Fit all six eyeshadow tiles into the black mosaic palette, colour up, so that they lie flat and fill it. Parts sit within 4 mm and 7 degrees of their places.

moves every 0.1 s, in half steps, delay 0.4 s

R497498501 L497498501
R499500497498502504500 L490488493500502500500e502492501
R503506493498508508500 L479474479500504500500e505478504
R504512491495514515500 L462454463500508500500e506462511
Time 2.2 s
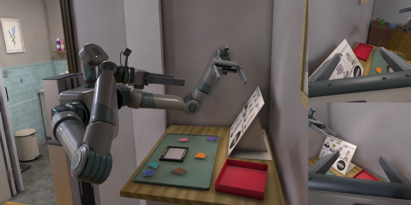C513 R523542511596519522522498403128e450588437 L596558585497539408402479495128e551603655

R504520491494520522500 L450436446500510500500e508440521
R495526496494526528500e530426516 L439424436500512500500e509432509
R486532502496530533500e528402520 L435418432500514500500
R499496502501500498500 L499500502500500500500
R503488504501490489500e490542493
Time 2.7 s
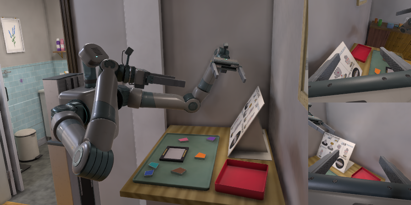C513 R524543509596524517518498402128e451586437 L592554581494539408402479498128e552600655

L499500497
hold
hold
hold
L496494500
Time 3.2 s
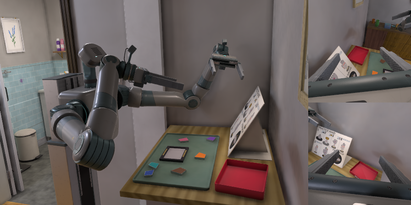C513 R524545509595531511512498401128e453578438 L589550578492539408402479500128e552595657

L498486490498500499500
L499470478
L499448460496502500500
L497424441494504499500
L492404423493504497500
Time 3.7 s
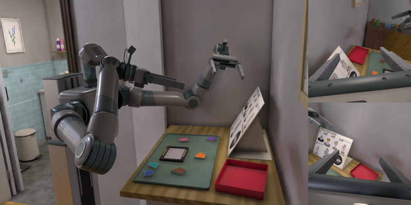C513 R524545509595529512514497401128e454581438 L589550578492539408402479500128e552595657

Re500504500 L485386409493504497500e508410416
L478372397494504495500e503396404
L466362389494504495500
R497496501 L455356384496504494500
L445358386497504492500
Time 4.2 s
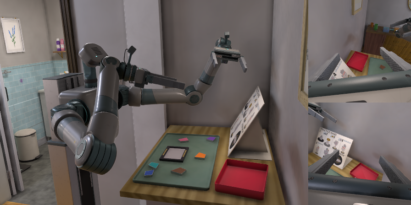C513 R525545509595529512514497401128e454581438 L589538568490536407402480503128e554587650

L438364392500504491500
L434378401500502491500e463384419
L435392412500500491500e460400424
L440410426502500492500e459414437
L449428443501500494500
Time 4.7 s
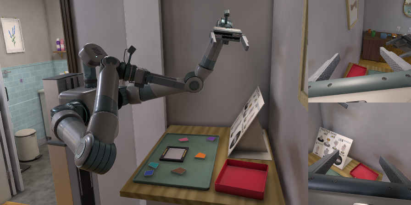C513 R524545509595529512514497401128e453581438 L582512546488534407402483507128e553564632

L462450463
L476470480
L488486492
hold
hold
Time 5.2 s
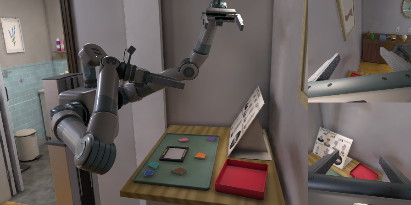C513 R524545509595529512514497401128e454581438 L571493530489536407401489508128e546543618

hold
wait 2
L496498505
hold
L495496506
hold
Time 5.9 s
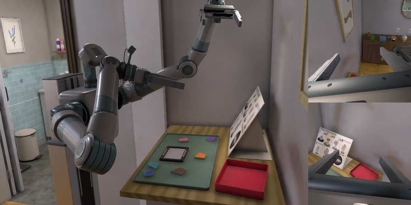C513 R524545509595529512514497401128e454581438 L569491528489536407401489508128e544540616

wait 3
B500500505
B500500519
B500500534
B500500542
B500500537
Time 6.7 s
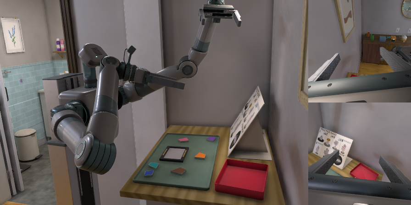C513 R524545509595529512514497401128e454581438 L569490528489536407401489508128e544540616

B500500521
L495498496501500498500
hold
L495500496
hold
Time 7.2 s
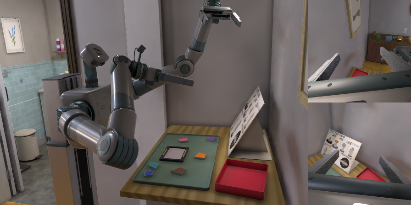C513 R533545523593529523525497403128e471581444 L576490547499535407401489496128e540540631

hold
hold
hold
hold
R498504499497504505500
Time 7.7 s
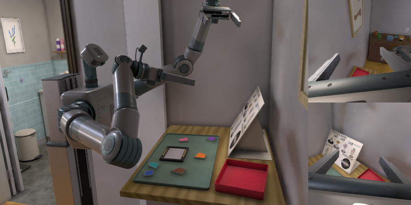C513 R534545523593529524526498403128e472581445 L575490548501536407401490495128e540540632

R498510499497510512500
R492520503495516520500e511448510
R481528507493522525500e507422508
R470538508493528530500e508402517
R460544510493530534500e509394524
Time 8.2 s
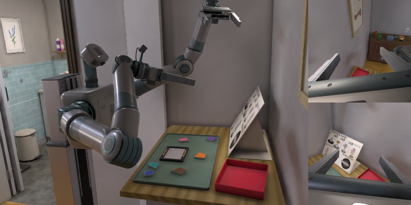C513 R534545524593530524525497403128e472580445 L576490548501536407401490495128e540540633

R454550514496532538500e512394532
R447556515497534539460e508394535
R442560515497534539460e502396534
R439564513500534538460e492400532
R437570512502534538469e485406526
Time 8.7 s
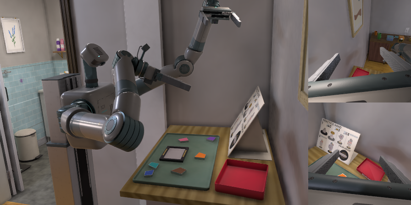C513 R531551524589545509512497401128e474565448 L576490548501536407401490495128e540540633

R436574510504534539500e480414524
R437580508506534538500e479424521
R439584507509534537500e478434518
R442588506511534538500e477442516
R446592506514534537500e482456511
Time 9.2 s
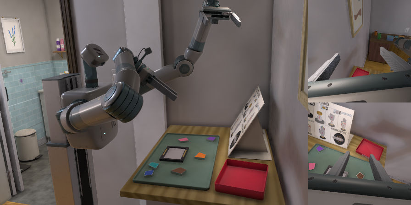C513 R520564527574566490490496401057e474544454 L576490548501536407401490495128e540540633

R451596506516534536500e498486508
R455600506517534534500e514516502
R460606506519534535500
R463610505520534533500
R467614504521534532500
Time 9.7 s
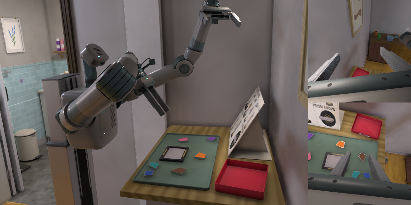C513 R509581528552583480468497405057e470530458 L576490548501536407401490495128e540540633

R467616504521532530500
R469622505524532529500
R471624504524534529500e509600462
R474620503524532524500
R476608504523528522500e494610460
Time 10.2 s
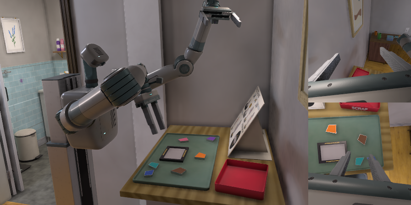C513 R502602529526595482447498415057e474537458 L576491548501536407401489495128e540540633

R479586503519522516500
R481564502515516511500
hold
R492518503
hold
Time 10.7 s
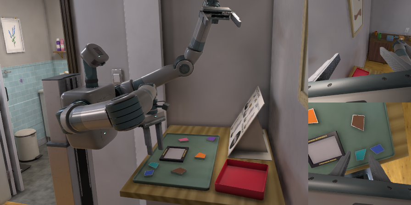C513 R496625530505600494430499428057e476556451 L576491548501536407401490495128e540540633

hold
hold
hold
hold
hold
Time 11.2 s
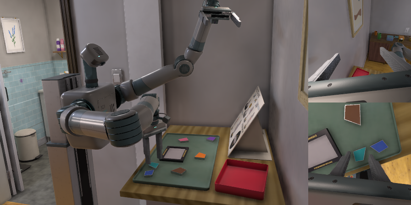C513 R494634530500600500426500433057e475565448 L576490548501536407401490495128e540540633

R497496501
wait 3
R503504504
R505512504500502500500
R504518506
R500518504499502502500
R499520502
R499522502
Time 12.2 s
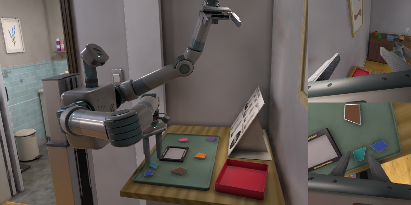C513 R494634530500600500426500433057e475565448 L576490548501536407401490495128e540540633

R499520502
R497514501
hold
R497502501
R499500502
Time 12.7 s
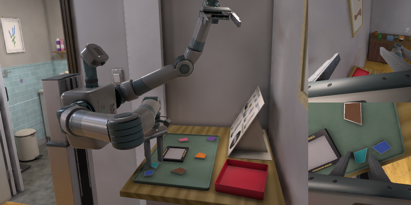C513 R495638531499600500425499434057e476568449 L576491548501536407401490495128e540540633

R499500502500500500478
hold
hold
hold
hold
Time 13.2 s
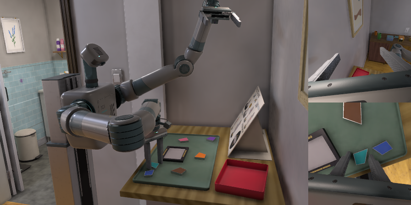C513 R495640531499600500425499434057e476569449 L576490548501536407401490495128e540540633

hold
R497486501
R500472504500498500500
R509460518501488498500
R523458535501476498500
R541466559500464500500
R557474577500456500500
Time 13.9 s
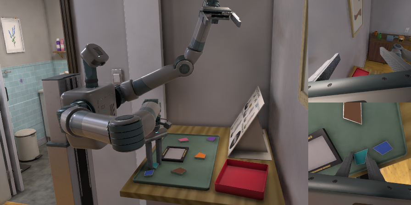C513 R495640531499600500425499434040e476569449 L576491548501536407401490495128e540540633

R563486587500450500500e576492582
R561496586501450498500
R550504572501454498500
R536510555502458496500
R522508533501446498500
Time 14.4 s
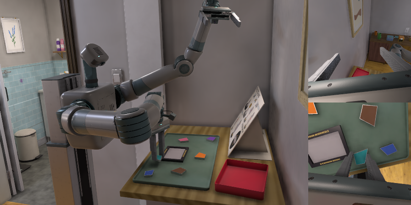C513 R500633538499600500437500423040e483565456 L576490548501536407401490495128e540540633

R510506516501426498500
R504502506501398498500
R499500502501378498500
R497498501498366499500
R497498501498362499500e502512501
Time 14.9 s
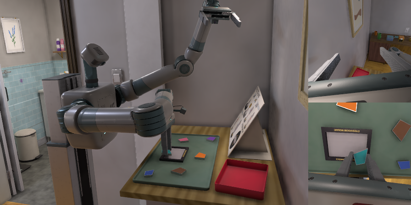C513 R510634551500600500465500406040e494566468 L576491548501536407401490495128e540540633

R497498501498374499500
R497498501500394500500
R497498501500430500500
hold
R499498502500484500500
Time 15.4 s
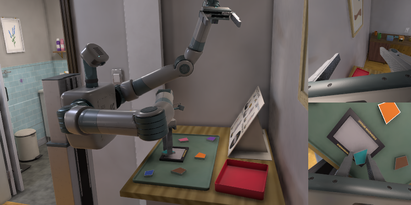C513 R511634552501600500541500409040e495569469 L576491548501536407401490495128e540540633

hold
hold
R498498499
hold
hold
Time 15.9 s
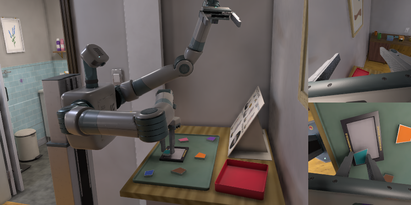C513 R511634552501600500579500438040e495571469 L576490548501536407401490495128e540540633

R498500499
R498504499
R498508499
R498510499
R498512499
R498512499
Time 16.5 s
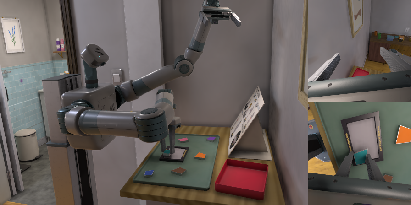C513 R511634552500600500579500439040e495571469 L576490548501536407401490495128e540540633

R496512498
R495510497
R492508498
R494506499
hold
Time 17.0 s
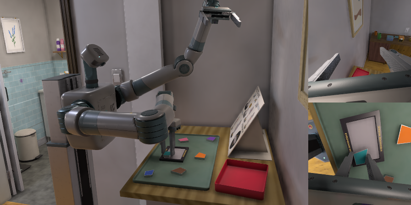C513 R511636551500600500579500439040e495572469 L576491548501536407401490495128e540540633

hold
hold
hold
hold
R498500499
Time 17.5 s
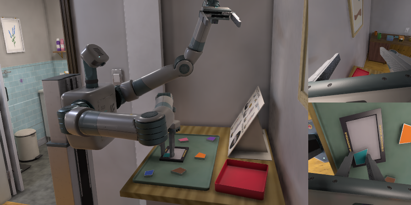C513 R510638551501600500579500439040e495574468 L576490548501536407401490495128e540540633

R496500498
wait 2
R496500498500500500510
R496500498500500500506
hold
R498490499
R500478500
R509466509500510500500
R520462518500522500518
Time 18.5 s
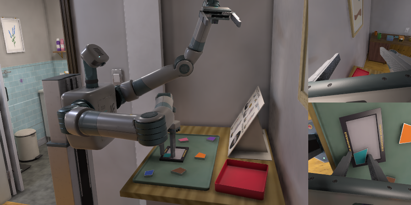C513 R510638551500600500579500439046e495574468 L576491548501536407401490495128e540540633

R536468532500536500500
R550476543498544499500
R562484551498548499500
R569490556498550499500
R572494558500552500500
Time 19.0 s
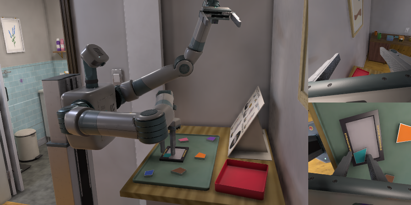C513 R511634552500600500576500436063e495571469 L576490548501536407401490495128e540540633

R573496561500552500500
R575496562501552498500
R575498562501552498500
R574498559499552497500
R574500559499550497500
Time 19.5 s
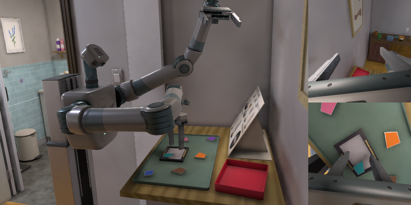C513 R523631561500600499552500415064e502568480 L576491548501536407401490495128e540540633

R574498559499550497500
R573500561501550498500
R573500561501552498500
R573500561501552498500
R574500559501552498500
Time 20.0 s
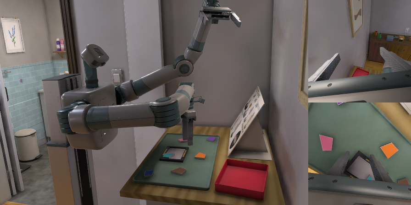C513 R538631573499600499519499402064e508567495 L576490548501536407401490495128e540540633

R574502559501552498500
R574504559501550498500
R574506559501550498500
R569508556499552497500
R560510550499550497500
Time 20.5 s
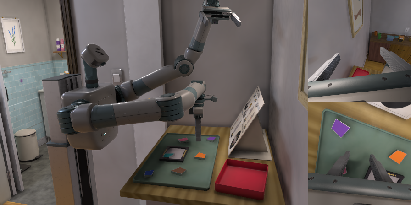C513 R553631585499600499484499401064e513567511 L576491549501536407401490495128e540540633

R546514539499544497500
R534518527501536498500
R520514514501524498500
hold
R502502501
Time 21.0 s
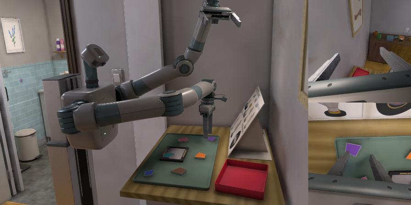C513 R568633596498600499451498413064e515568531 L576491549501536407401490495128e540540633

hold
hold
R496506498501500498500
R496512498502500496500
R496518498
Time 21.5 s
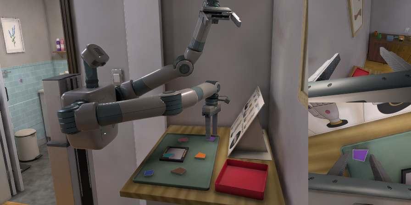C513 R573636600499600499438499422064e515570538 L576491549501536407401490495128e540540632

R496520498
R496518500
R496512500
hold
hold
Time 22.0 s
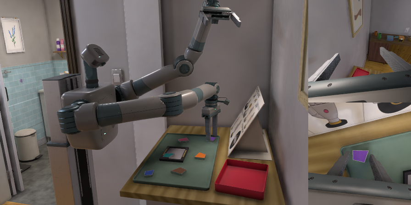C513 R573638600500600500438500422064e515571537 L576490549501536407401490495128e540540632

hold
R498498499500500500478
hold
hold
R496498498
hold
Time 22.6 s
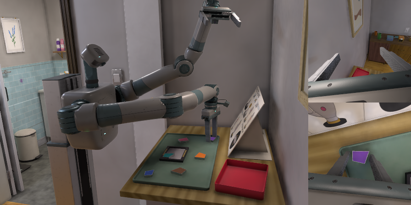C513 R572640600500600500438500422064e515572536 L576490549501536407401490495128e540540632

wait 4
R497498496
hold
hold
R496484498
R495472497500498500500
R489458495500488500500
R478454490500476500500
R466460482500464500500
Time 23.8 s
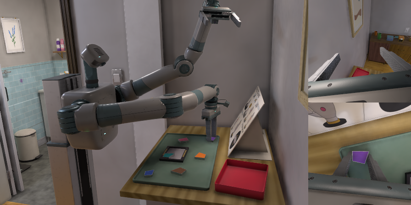C513 R573640600500600500438500422048e515572536 L576490549501536407401490495128e540540632

R456470475500454500500
R447478471500450500500
R442486468500446500500
R438490467501446503500
R436494466501446503500
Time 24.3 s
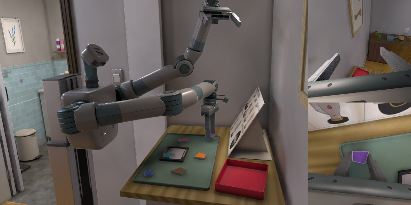C513 R570634599501600500446500416048e515569534 L576490549501536407401490495128e540540632

R436496466499446502500
R436496466500446500500
R436496468500446500500
R436498466499446502500
R436498466499446502500
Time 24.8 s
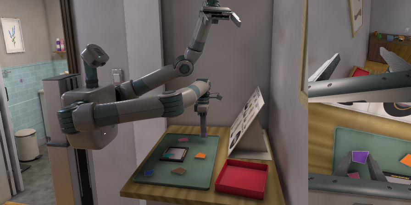C513 R560631593501600500479500402048e514567521 L576490549501536407401490495128e540540633

R436498466499446502500
R436498466499446502500
R436498466500446500500
R436498468500446500500
R438498467502446501500
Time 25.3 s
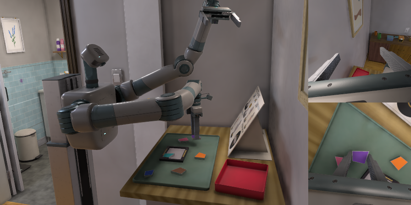C513 R548631587500600500515500401048e512567509 L576490549501536407401490495128e540540633

R438500467499446502500
R436500466499446502500
R436500468499446502500
R437502469499446502500
R441504470499446502500
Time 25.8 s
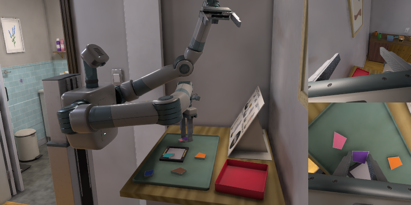C513 R536631580501600500550500414048e510568499 L576490549501536407401490495128e540540633

R446506473500448500500
R457510478500454500500
R468512483500462500500
R480510491
R491506496499488502500
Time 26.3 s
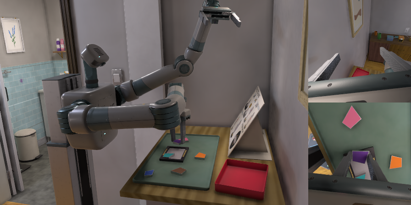C513 R524632574500600500578500438048e507569491 L576490549501536407401490495128e540540633

hold
R498500499500498500500
hold
hold
hold
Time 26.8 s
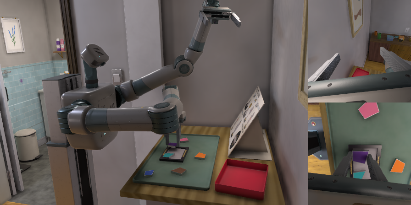C513 R518634571500600500591500458048e506571488 L576491548501536407401490495128e540540633

R498502499
R497506501502502501500
R497510501
R498512499
R498512499
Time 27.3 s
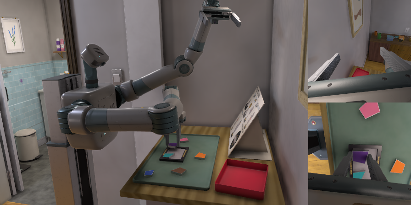C513 R518634571500600500591500458048e506571488 L576490548501536407401490495128e540540633

R497512501
R496512503e501502503
R495510506e502504501
R496508505501500498500
hold
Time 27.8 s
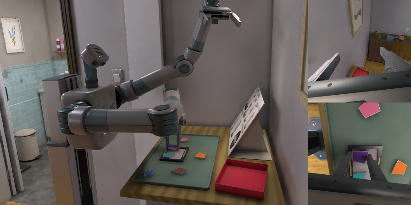C513 R518636571499600501591501458048e506573487 L576491548501536407401490495128e540540633

R497504501
hold
hold
R497500501500500500510
R497500501500500500507
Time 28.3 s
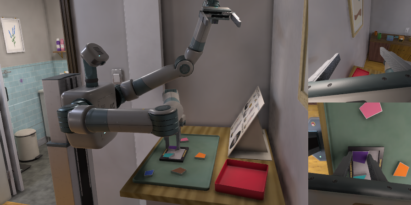C513 R518638572500600501591501458048e506574488 L576491549501536407401490495128e540540633

hold
R498500499
R498498499
R498490499
R501478498
R516468490504500495500
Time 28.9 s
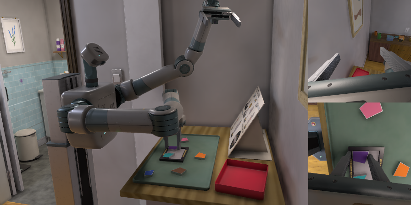C513 R518638572499600501591501458055e506574488 L576491548501536407401490495128e540540633

R535464477510500493504
R561468460518502491500
R582476443520502490500
R600486432523502489500
R612492426524502487500
R609500427524500487500
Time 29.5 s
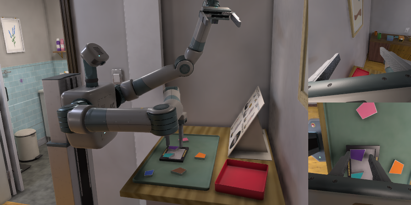C513 R521634570501600504591500458059e505572486 L576490549501536407401490495128e540540633

R599504434524500487500
R578510446521502488500
R558514461518502489500
R535512477
R517506488
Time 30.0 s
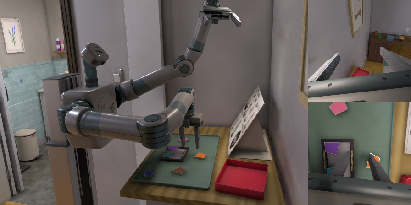C513 R541632557509598520590501457059e497577471 L576491548501536407401490495128e540540633

hold
hold
hold
hold
hold
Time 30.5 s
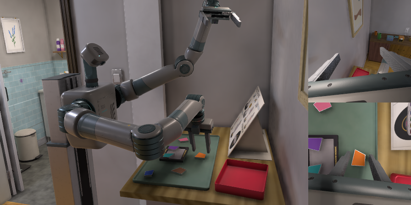C513 R551634550514595529590500457059e492583464 L576490548501536407401490495128e540540633

hold
R498498504
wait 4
R497510501
R496518500
R496526500
R496524498
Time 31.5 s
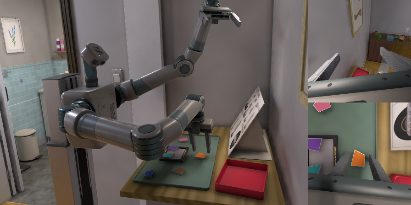C513 R551634551514595529590500456059e492583464 L576490548501536407401490495128e540540633

R498518499
R498512499
hold
hold
R499500502
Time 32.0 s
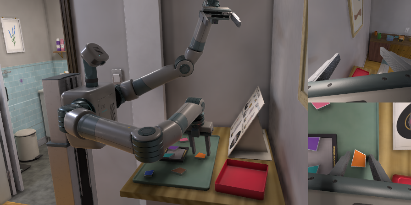C513 R550638551514595529590500456059e491586464 L576491548501536407401490495128e540540633

R499500502500500500478
hold
R497498501
hold
hold
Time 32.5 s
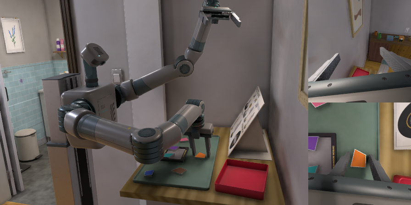C513 R551639551514595529590500456056e491587463 L576490548501536407401490495128e540540633

hold
R497486501
R495472502
R481460507500496500500
R460456514500490500500
R431462525500484500500e493480490
R407472534500480500500e491482487
R387482540500480500500
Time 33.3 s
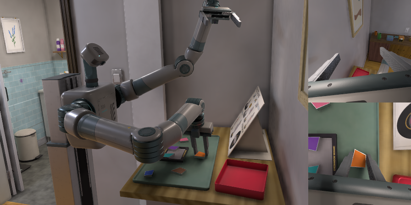C513 R550637551514595529590500456042e491586463 L576491548501536407401490495128e540540633

R376492544500478500500
R379498543502478501500
R388502541501478503500
R410508531501480503500
R434512524499484502500
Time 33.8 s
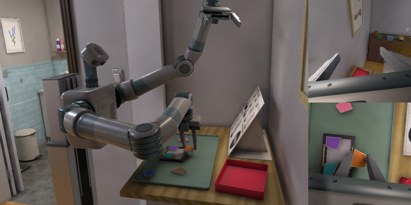C513 R535632556512595530594499466042e490582462 L576491548501536407401490495128e540540633

R460510514
R479506508
hold
hold
hold
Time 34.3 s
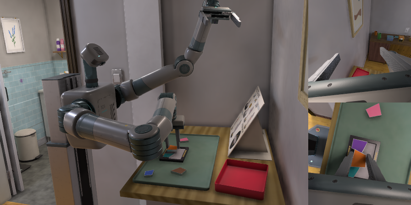C513 R517633563507595532598500479042e490583461 L576490548501536407401490495128e540540633

hold
R497500501501498498500
R496502503502498496500
R496506503
R496508503
R499512502
R499512502
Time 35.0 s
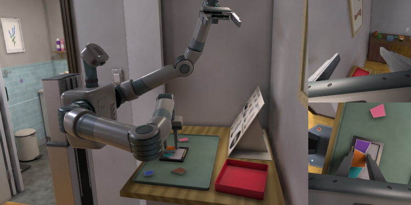C513 R515633563507595532598500480042e490583462 L576490548501536407401490495128e540540633

R499512502
R496510503
R495508502
R495506502
R496504500
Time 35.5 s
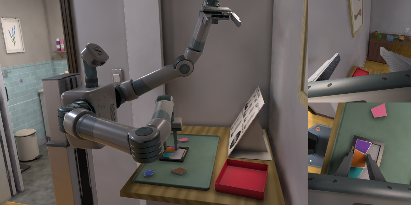C513 R515635564508594532598499481042e490585461 L576491548501536407401490495128e540540633

hold
hold
R497502501500500500510
R497502501500500500506
hold
hold
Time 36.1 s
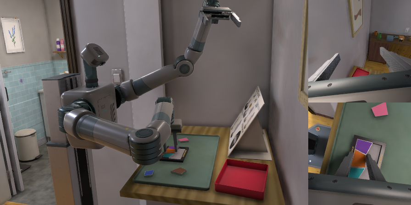C513 R515637564508594532598499481042e489586461 L576490548501536407401490495128e540540633

R500496500
R498486499
R502476510498496499500
R508468526498492499500
R518470551500488500520
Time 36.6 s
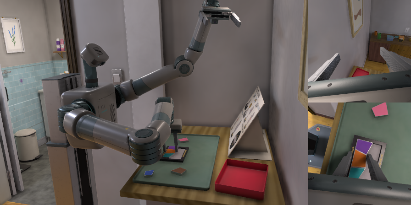C513 R515637564508594533598499481048e489586461 L576490548501536407401490495128e540540633

R531478576500484500500e553480571
R538486597500480500500e563488591
R545492612500478500500e567490606
R548496620500478500500e566498615
R549498622500478500500
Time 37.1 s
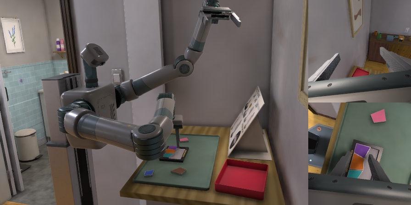C513 R517633568506594532599499485068e492584464 L576490548501536407401490495128e540540633

R546502619500478500500
R543504611500478500500
R536510592500480500500
R529514571500484500500
R518514546501488498500
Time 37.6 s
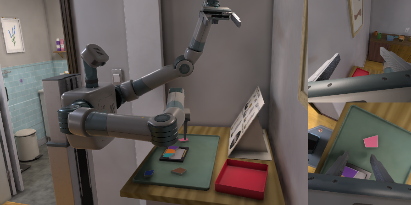C513 R526632590500595532600500500068e505581485 L576491548501536407401489495128e540540633

hold
R502504510
hold
hold
hold
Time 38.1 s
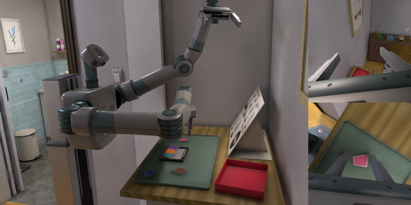C513 R533634606496595532599501512068e512583503 L576490549501536407401490495128e540540632

hold
hold
R497498496
hold
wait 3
R499504497
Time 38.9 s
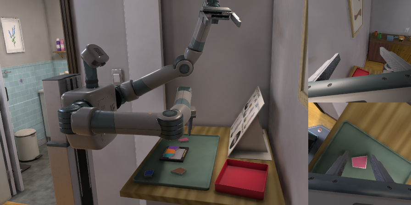C513 R533635606496595532599500512068e512583504 L576490549501536407401490495128e540540633

R501512498
R501520498
R499522497
R498518499
R498512499
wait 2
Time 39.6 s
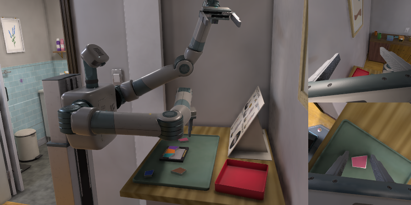C513 R533636606496595532599500512068e512584504 L576490549501536407401490495128e540540633

hold
R498498499500500500479
hold
hold
hold
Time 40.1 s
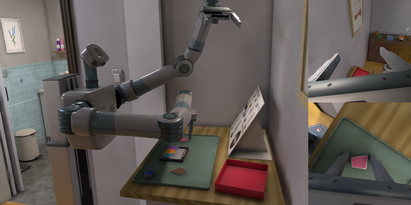C513 R533639606496595532599500512068e512586504 L576490549501536407401490495128e540540633

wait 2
R496486498
R496472498
R496460494500510500500
R496456489500520500500
R497462483500530500500
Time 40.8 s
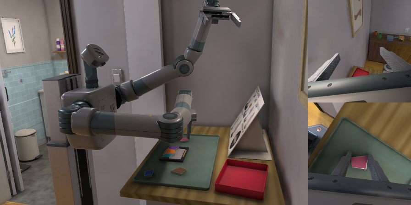C513 R534639606496595532599500512052e512586504 L576490549501536407401490495128e540540633

R497470479500538500500
R497480474500542500500
R498486471500546500500
R499492469500546500500
R497494468500546500500
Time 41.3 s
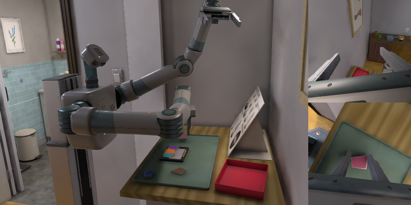C513 R533632604500595532600500502052e512582502 L576490549501536407401490495128e540540633

R497496468500548500500
R496496467500548500500
R496498467500548500500
R496498465500548500500
R498498466500550500500
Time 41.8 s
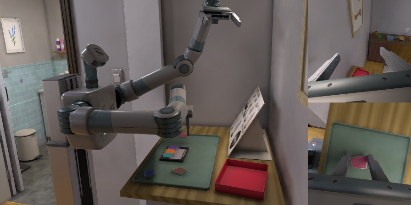C513 R533630599509595531596500471052e510578497 L576490549501536407401490495128e540540633

R498496466500550500500
R498498466498550499500
R496498465498550499500
R496498465500550500500
R497498463500552500500
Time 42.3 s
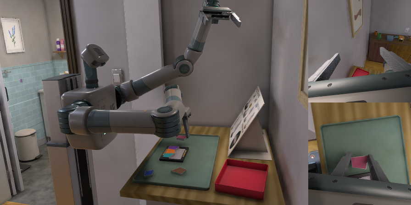C513 R533630592519595526581500441052e508576492 L576490548501536407401490495128e540540633

R497498463500552500500
R497498463498552499500
R497498463498552499500
R497498463500554500500
R497498463500554500500
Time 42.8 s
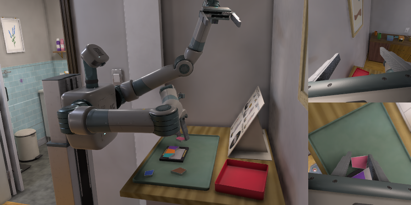C513 R533630585527595518556500417052e507574490 L576490549501536407401490495128e540540633

R497498463500554500500
R497498463498554499500
R497500463498554499500
R497500463498554499500
R495500463501554498500
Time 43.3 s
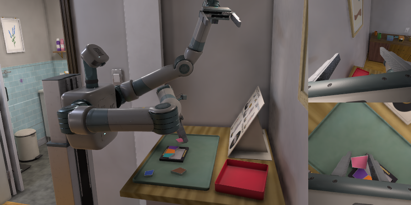C513 R533630578531595507523500403052e507572490 L576490549501536407401490495128e540540633

R495500463501554498500
R497502463500554500500e500490500
R496504465500552500500e498470504
R498506471500552500500e498462504
R496510476500546500500e499472506
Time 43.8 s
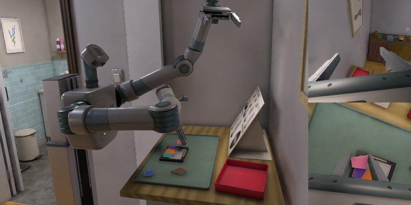C513 R533630571532595495486499401052e507571490 L576490549501536407401490495128e540540633

R497512483500538500500e502492505
hold
R498504495
hold
hold
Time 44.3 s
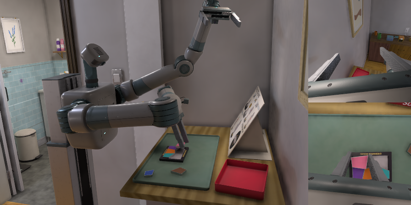C513 R533632565529595485454500411052e507566491 L576491549501536407401490495128e540540633

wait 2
R497502501501502498500
R497506501
R497508501
R497510501
R496508500
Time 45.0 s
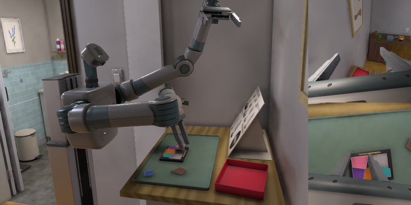C513 R533633564528594482447500415052e507566492 L576490549501536407401490495128e540540633

R494508499
R494508499
R496508500
R497508501
R498508504
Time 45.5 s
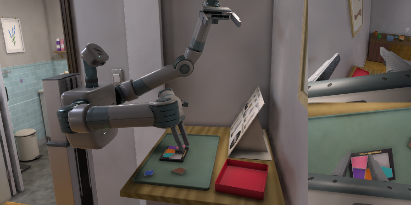C513 R532635564528594482446500416052e507567492 L576491549501536407401490495128e540540633

hold
R499504502
hold
hold
hold
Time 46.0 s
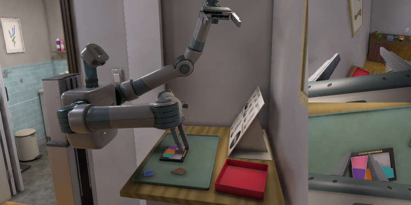C513 R532637565528594482446500416052e508569492 L576490548501536407401490495128e540540633

R498502499500500500510
R498502499500500500506
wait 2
R498500499
R498490499
R497480496
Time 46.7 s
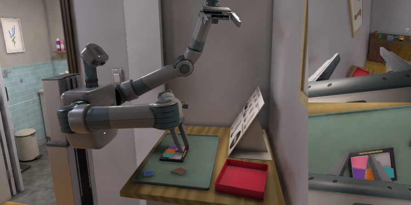C513 R532637565528594483446501416061e508569492 L576490548501536407401490495128e540540633

R494470480500502500500
R490468456500506500503
R485472423500508500503
R480480396499510502500
R478488373499512502500
R474494358499512502500e424500374
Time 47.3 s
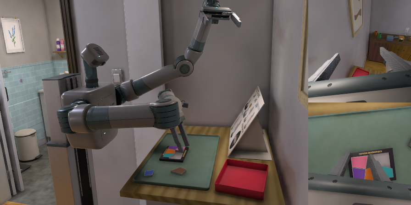C513 R532635564528594483446501416058e507568492 L576491549501536407401489495128e540540633

R473498350501512503500
R471500350501512503500
R473502359501512503500
R475506374499512502500
R480512400499510502500
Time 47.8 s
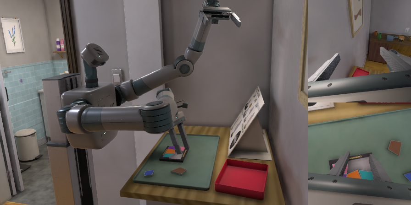C513 R529632545526595481441500419061e498567474 L576491548501536407401490495128e540540633

R485516429499508502500
R491512458
R496506480498504499500
hold
hold
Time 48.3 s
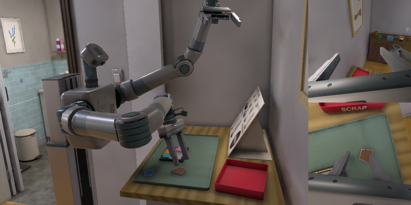C513 R524633518524595480435500424061e480569452 L576490548501536407401490495128e540540633

hold
hold
hold
hold
R498498504
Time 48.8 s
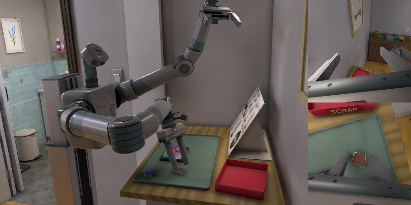C513 R523635512523595479433500426061e476570448 L576490548501536407401490495128e540540633

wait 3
R497506501502500501500
R497514501e497508496
R497520501e500510500
R497522501
R497518501
R499512502
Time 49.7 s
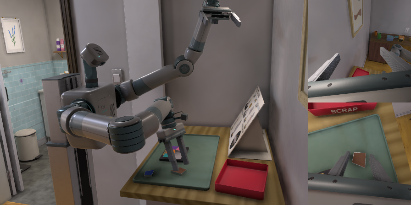C513 R523635513523595479433500426061e476571449 L576490548501536407401490495128e540540633

R499506502
hold
hold
R497498501500500500478
hold
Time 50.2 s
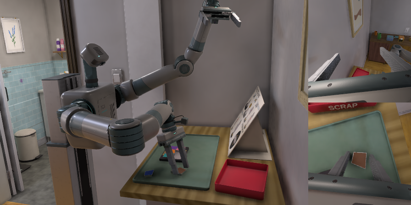C513 R523639513522595480433500426061e476572448 L576490548501536407401490495128e540540633

hold
hold
hold
hold
R499486502
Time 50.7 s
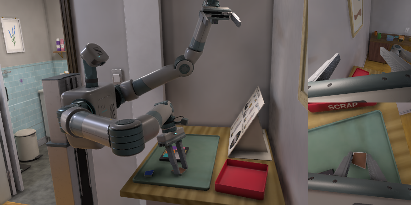C513 R523639513522595480433500426044e476573448 L576490548501536407401490495128e540540633

R500472504500498500500
R499462526500492500500
R500458553500482500500
R497466591498472499500
R499474621498466499500e574478574
R500486637500462500500e581480591
R498496636500462500500
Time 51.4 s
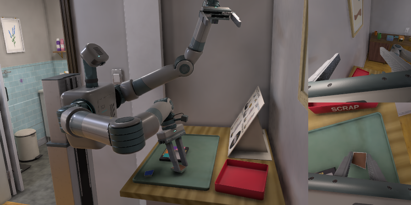C513 R523635514523595480434500424044e476571449 L576490548501536407401490495128e540540633

R498504614500466500500
R497510587501472498500
R498508552503482499500
R496506527
hold
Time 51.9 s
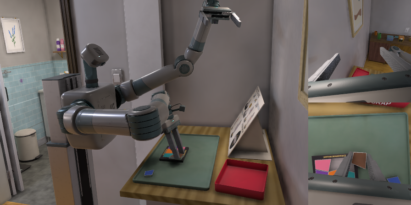C513 R524632537527595485453499412044e490566462 L576491548501536407401490495128e540540633

R498500504500498500500
hold
hold
hold
hold
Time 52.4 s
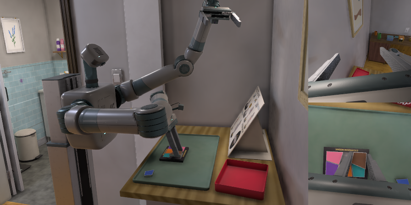C513 R523633546529595489463500407044e495567470 L576490548501536407401490495128e540540633

R498502499499500502500
R497506501
R497508501
R496508500
R495508502
R495508502
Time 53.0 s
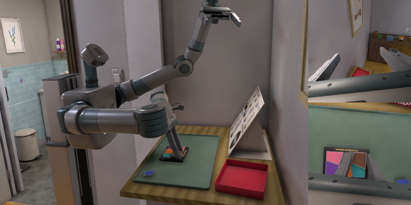C513 R524634546528595488463500407044e496568470 L576490548501536407401490495128e540540633

R496508503
R496508498
R497508496
R497506496
R496504498
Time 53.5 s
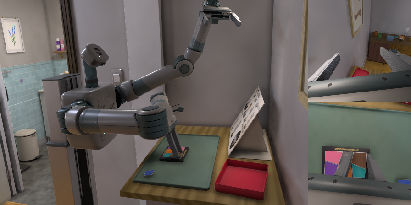C513 R523636546528595488463499407044e496569470 L576490548501536407401490495128e540540633

hold
R498502499
hold
R498500499
hold
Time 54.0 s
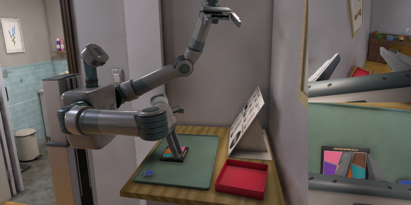C513 R523637546528595488463500407044e496570470 L576490548501536407401490495128e540540633

hold
R498500499500500500510
R498500499500500500506
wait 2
R497494501
R497484501
R494474495502496501500
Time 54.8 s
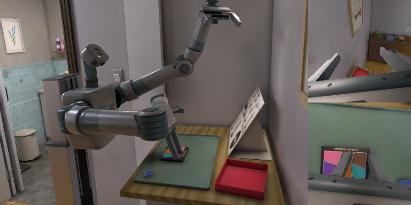C513 R523637546528595488463499407054e496570470 L576491548501536407401490495128e540540633

R483468485503488504500
R468468470503478508505
R451474453503470512500
R438482440504466515500
R428490431505464518500e416502410
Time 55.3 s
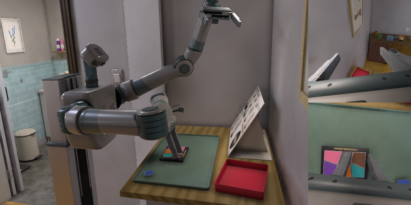C513 R523635545527596489464499407050e496569470 L576491548501536407401489495128e540540633

R423494424502462519500
R420496421502462519500
R421498419502460519500
R423502413500460520500
R426504417499460522500
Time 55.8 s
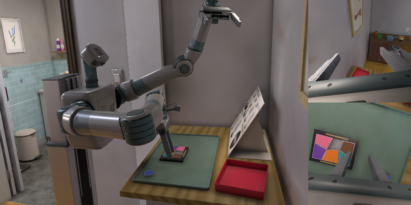C513 R512631535520598496484499401055e485568457 L576491548501536407401490495128e540540633

R428506427497460521500
R437510446496464518500
R446516464496472514500
R464516479498480510500
R478510490
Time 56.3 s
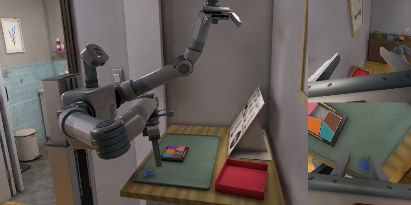C513 R498632519508600501511500401055e465570441 L576490548501536407401490495128e540540633

hold
hold
hold
hold
R498508504
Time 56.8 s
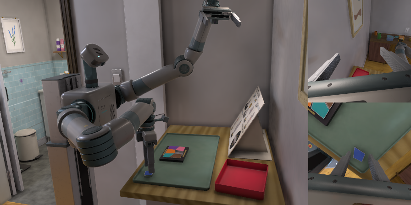C513 R489634512500600500527500404055e456573435 L576491548501536407401490495128e540540633

R498516504e504508502
R498522504e504512502
R498522504e504512502
R499520502e502512501
R499514502
hold
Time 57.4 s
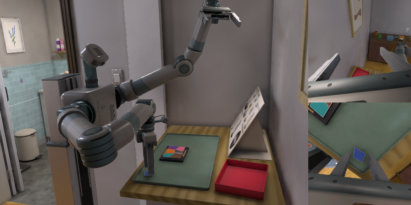C513 R489636512500600500527500404055e456574435 L576490548501536407401490495128e540540633

hold
hold
R499498502498500499479
hold
hold
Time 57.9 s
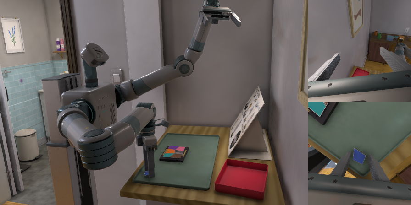C513 R489639512500600500527500404055e456575435 L576491548501536407401490495128e540540633

hold
R496498503500500500495
hold
hold
hold
R499486502
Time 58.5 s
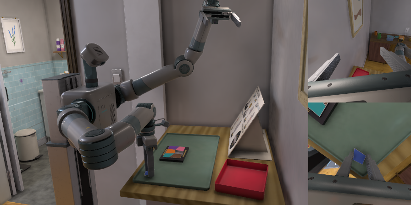C513 R489639512500600499527499404039e457575435 L576491548501536407401490495128e540540633

R501472503
R508460511500490500500
R518456522500478500500
R530462540500466500500
R539472554500456500500
R548480567500450500500
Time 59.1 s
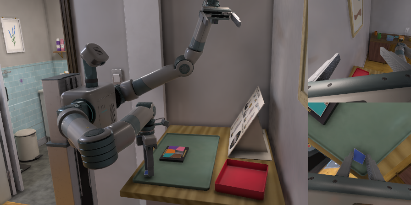C513 R489638513500600499527499404039e457575435 L576491548501536407401490495128e540540633

R554488574500448500500e584492557
R557492577501446498500
R558494580501446498500
R559496581501446498500
R559498581501448498500
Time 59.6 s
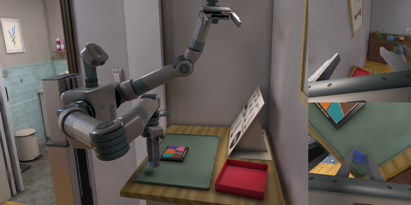C513 R495632520500600499547500412039e466571441 L576491548501536407401490495128e540540633

R560500579500448500500
R560500579500448500500
R560500579500446500500
R558502578501446498500
R554504574501448498500
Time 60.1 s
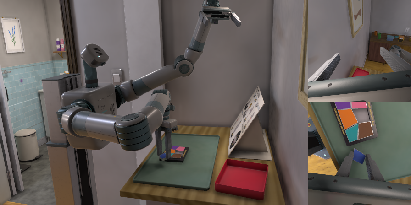C513 R507631535500600500576500435039e483570455 L576490548501536407401490495128e540540633

R549506565501448498500e544510562
R538510551501454498500e533510548
R527512537501462498500e521508534
R516510523
R506506511500488500500
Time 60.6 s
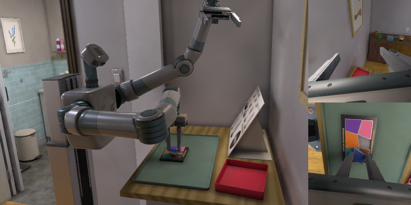C513 R519631550500600499594500466039e496572470 L576491548501536407401490495128e540540633

hold
hold
hold
hold
hold
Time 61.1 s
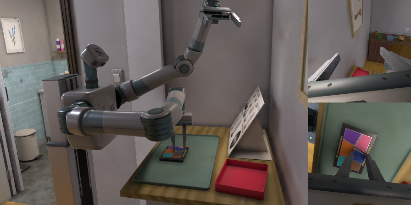C513 R525633557500600500599500489039e500573477 L576491548501536407401489495128e540540632

hold
R498498499
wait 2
R498498499503500499500
R496500500
R496502500504498500500
R496506500
R497508501
R497508501
R497506501
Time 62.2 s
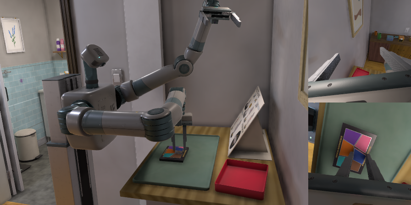C513 R525634557500600500599500489039e500573476 L576490548501536407401490495128e540540632

R497506501
R497506501
R498506499
R500504500
R500504500
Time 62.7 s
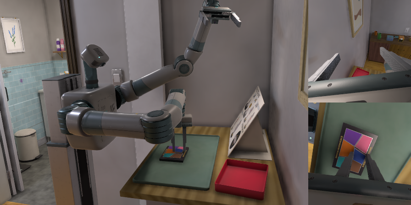C513 R525635557500600502600500490039e500575476 L576491548501536407401490495128e540540632

hold
R497502501
hold
hold
hold
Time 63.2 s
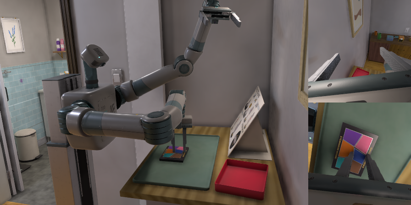C513 R525637557500600502600500490039e500576476 L576490548501536407401490495128e540540632

R498500499501500498510
R498500499501500498507
R498498499
R497490501
R497478501
R494464499500500496500
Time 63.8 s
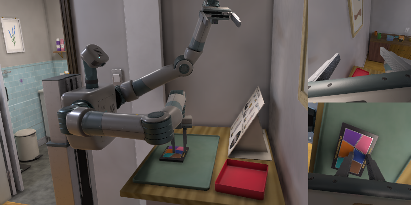C513 R525637557500600502600500490049e500576476 L576490548501536407401490495128e540540632

R489452499501500489500
R484438497502500481500
R478426496504500478540
R476418495504500473540
R476412495504502473530
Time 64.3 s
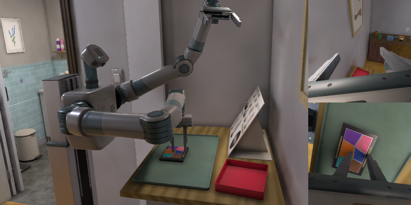C513 R525635557501600502600500490046e500575475 L576491548501536407401489495128e540540632

R476412495505502471500
R476414495506500474500
R478426496504500478500
R481444498503500484500
R487466499
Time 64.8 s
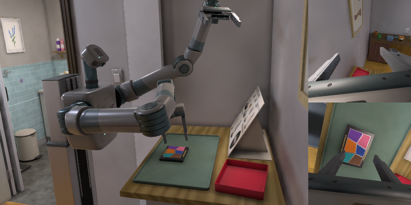C513 R521621556516599504598485490090e496565472 L576490548501536407401490495128e540540632

hold
R496492500501500498500
R497496501
hold
hold
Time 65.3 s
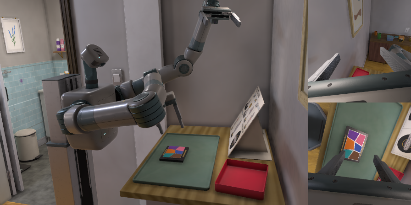C513 R517608556530595506595471489090e492557468 L576490548501536407401490495128e540540632

hold
hold
hold
hold
hold
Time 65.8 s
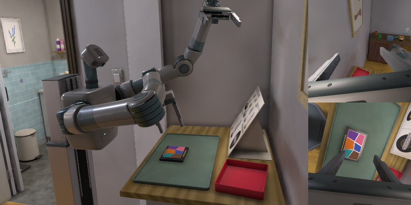C513 R517607556531595507595470489090e492556468 L576490548501536407401490495128e540540632

hold
hold
hold
hold
hold
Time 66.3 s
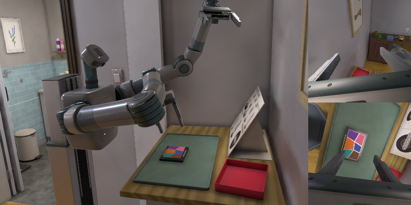C513 R517607556531595507595470489090e492556468 L576490548501536407401490495128e540540632

done
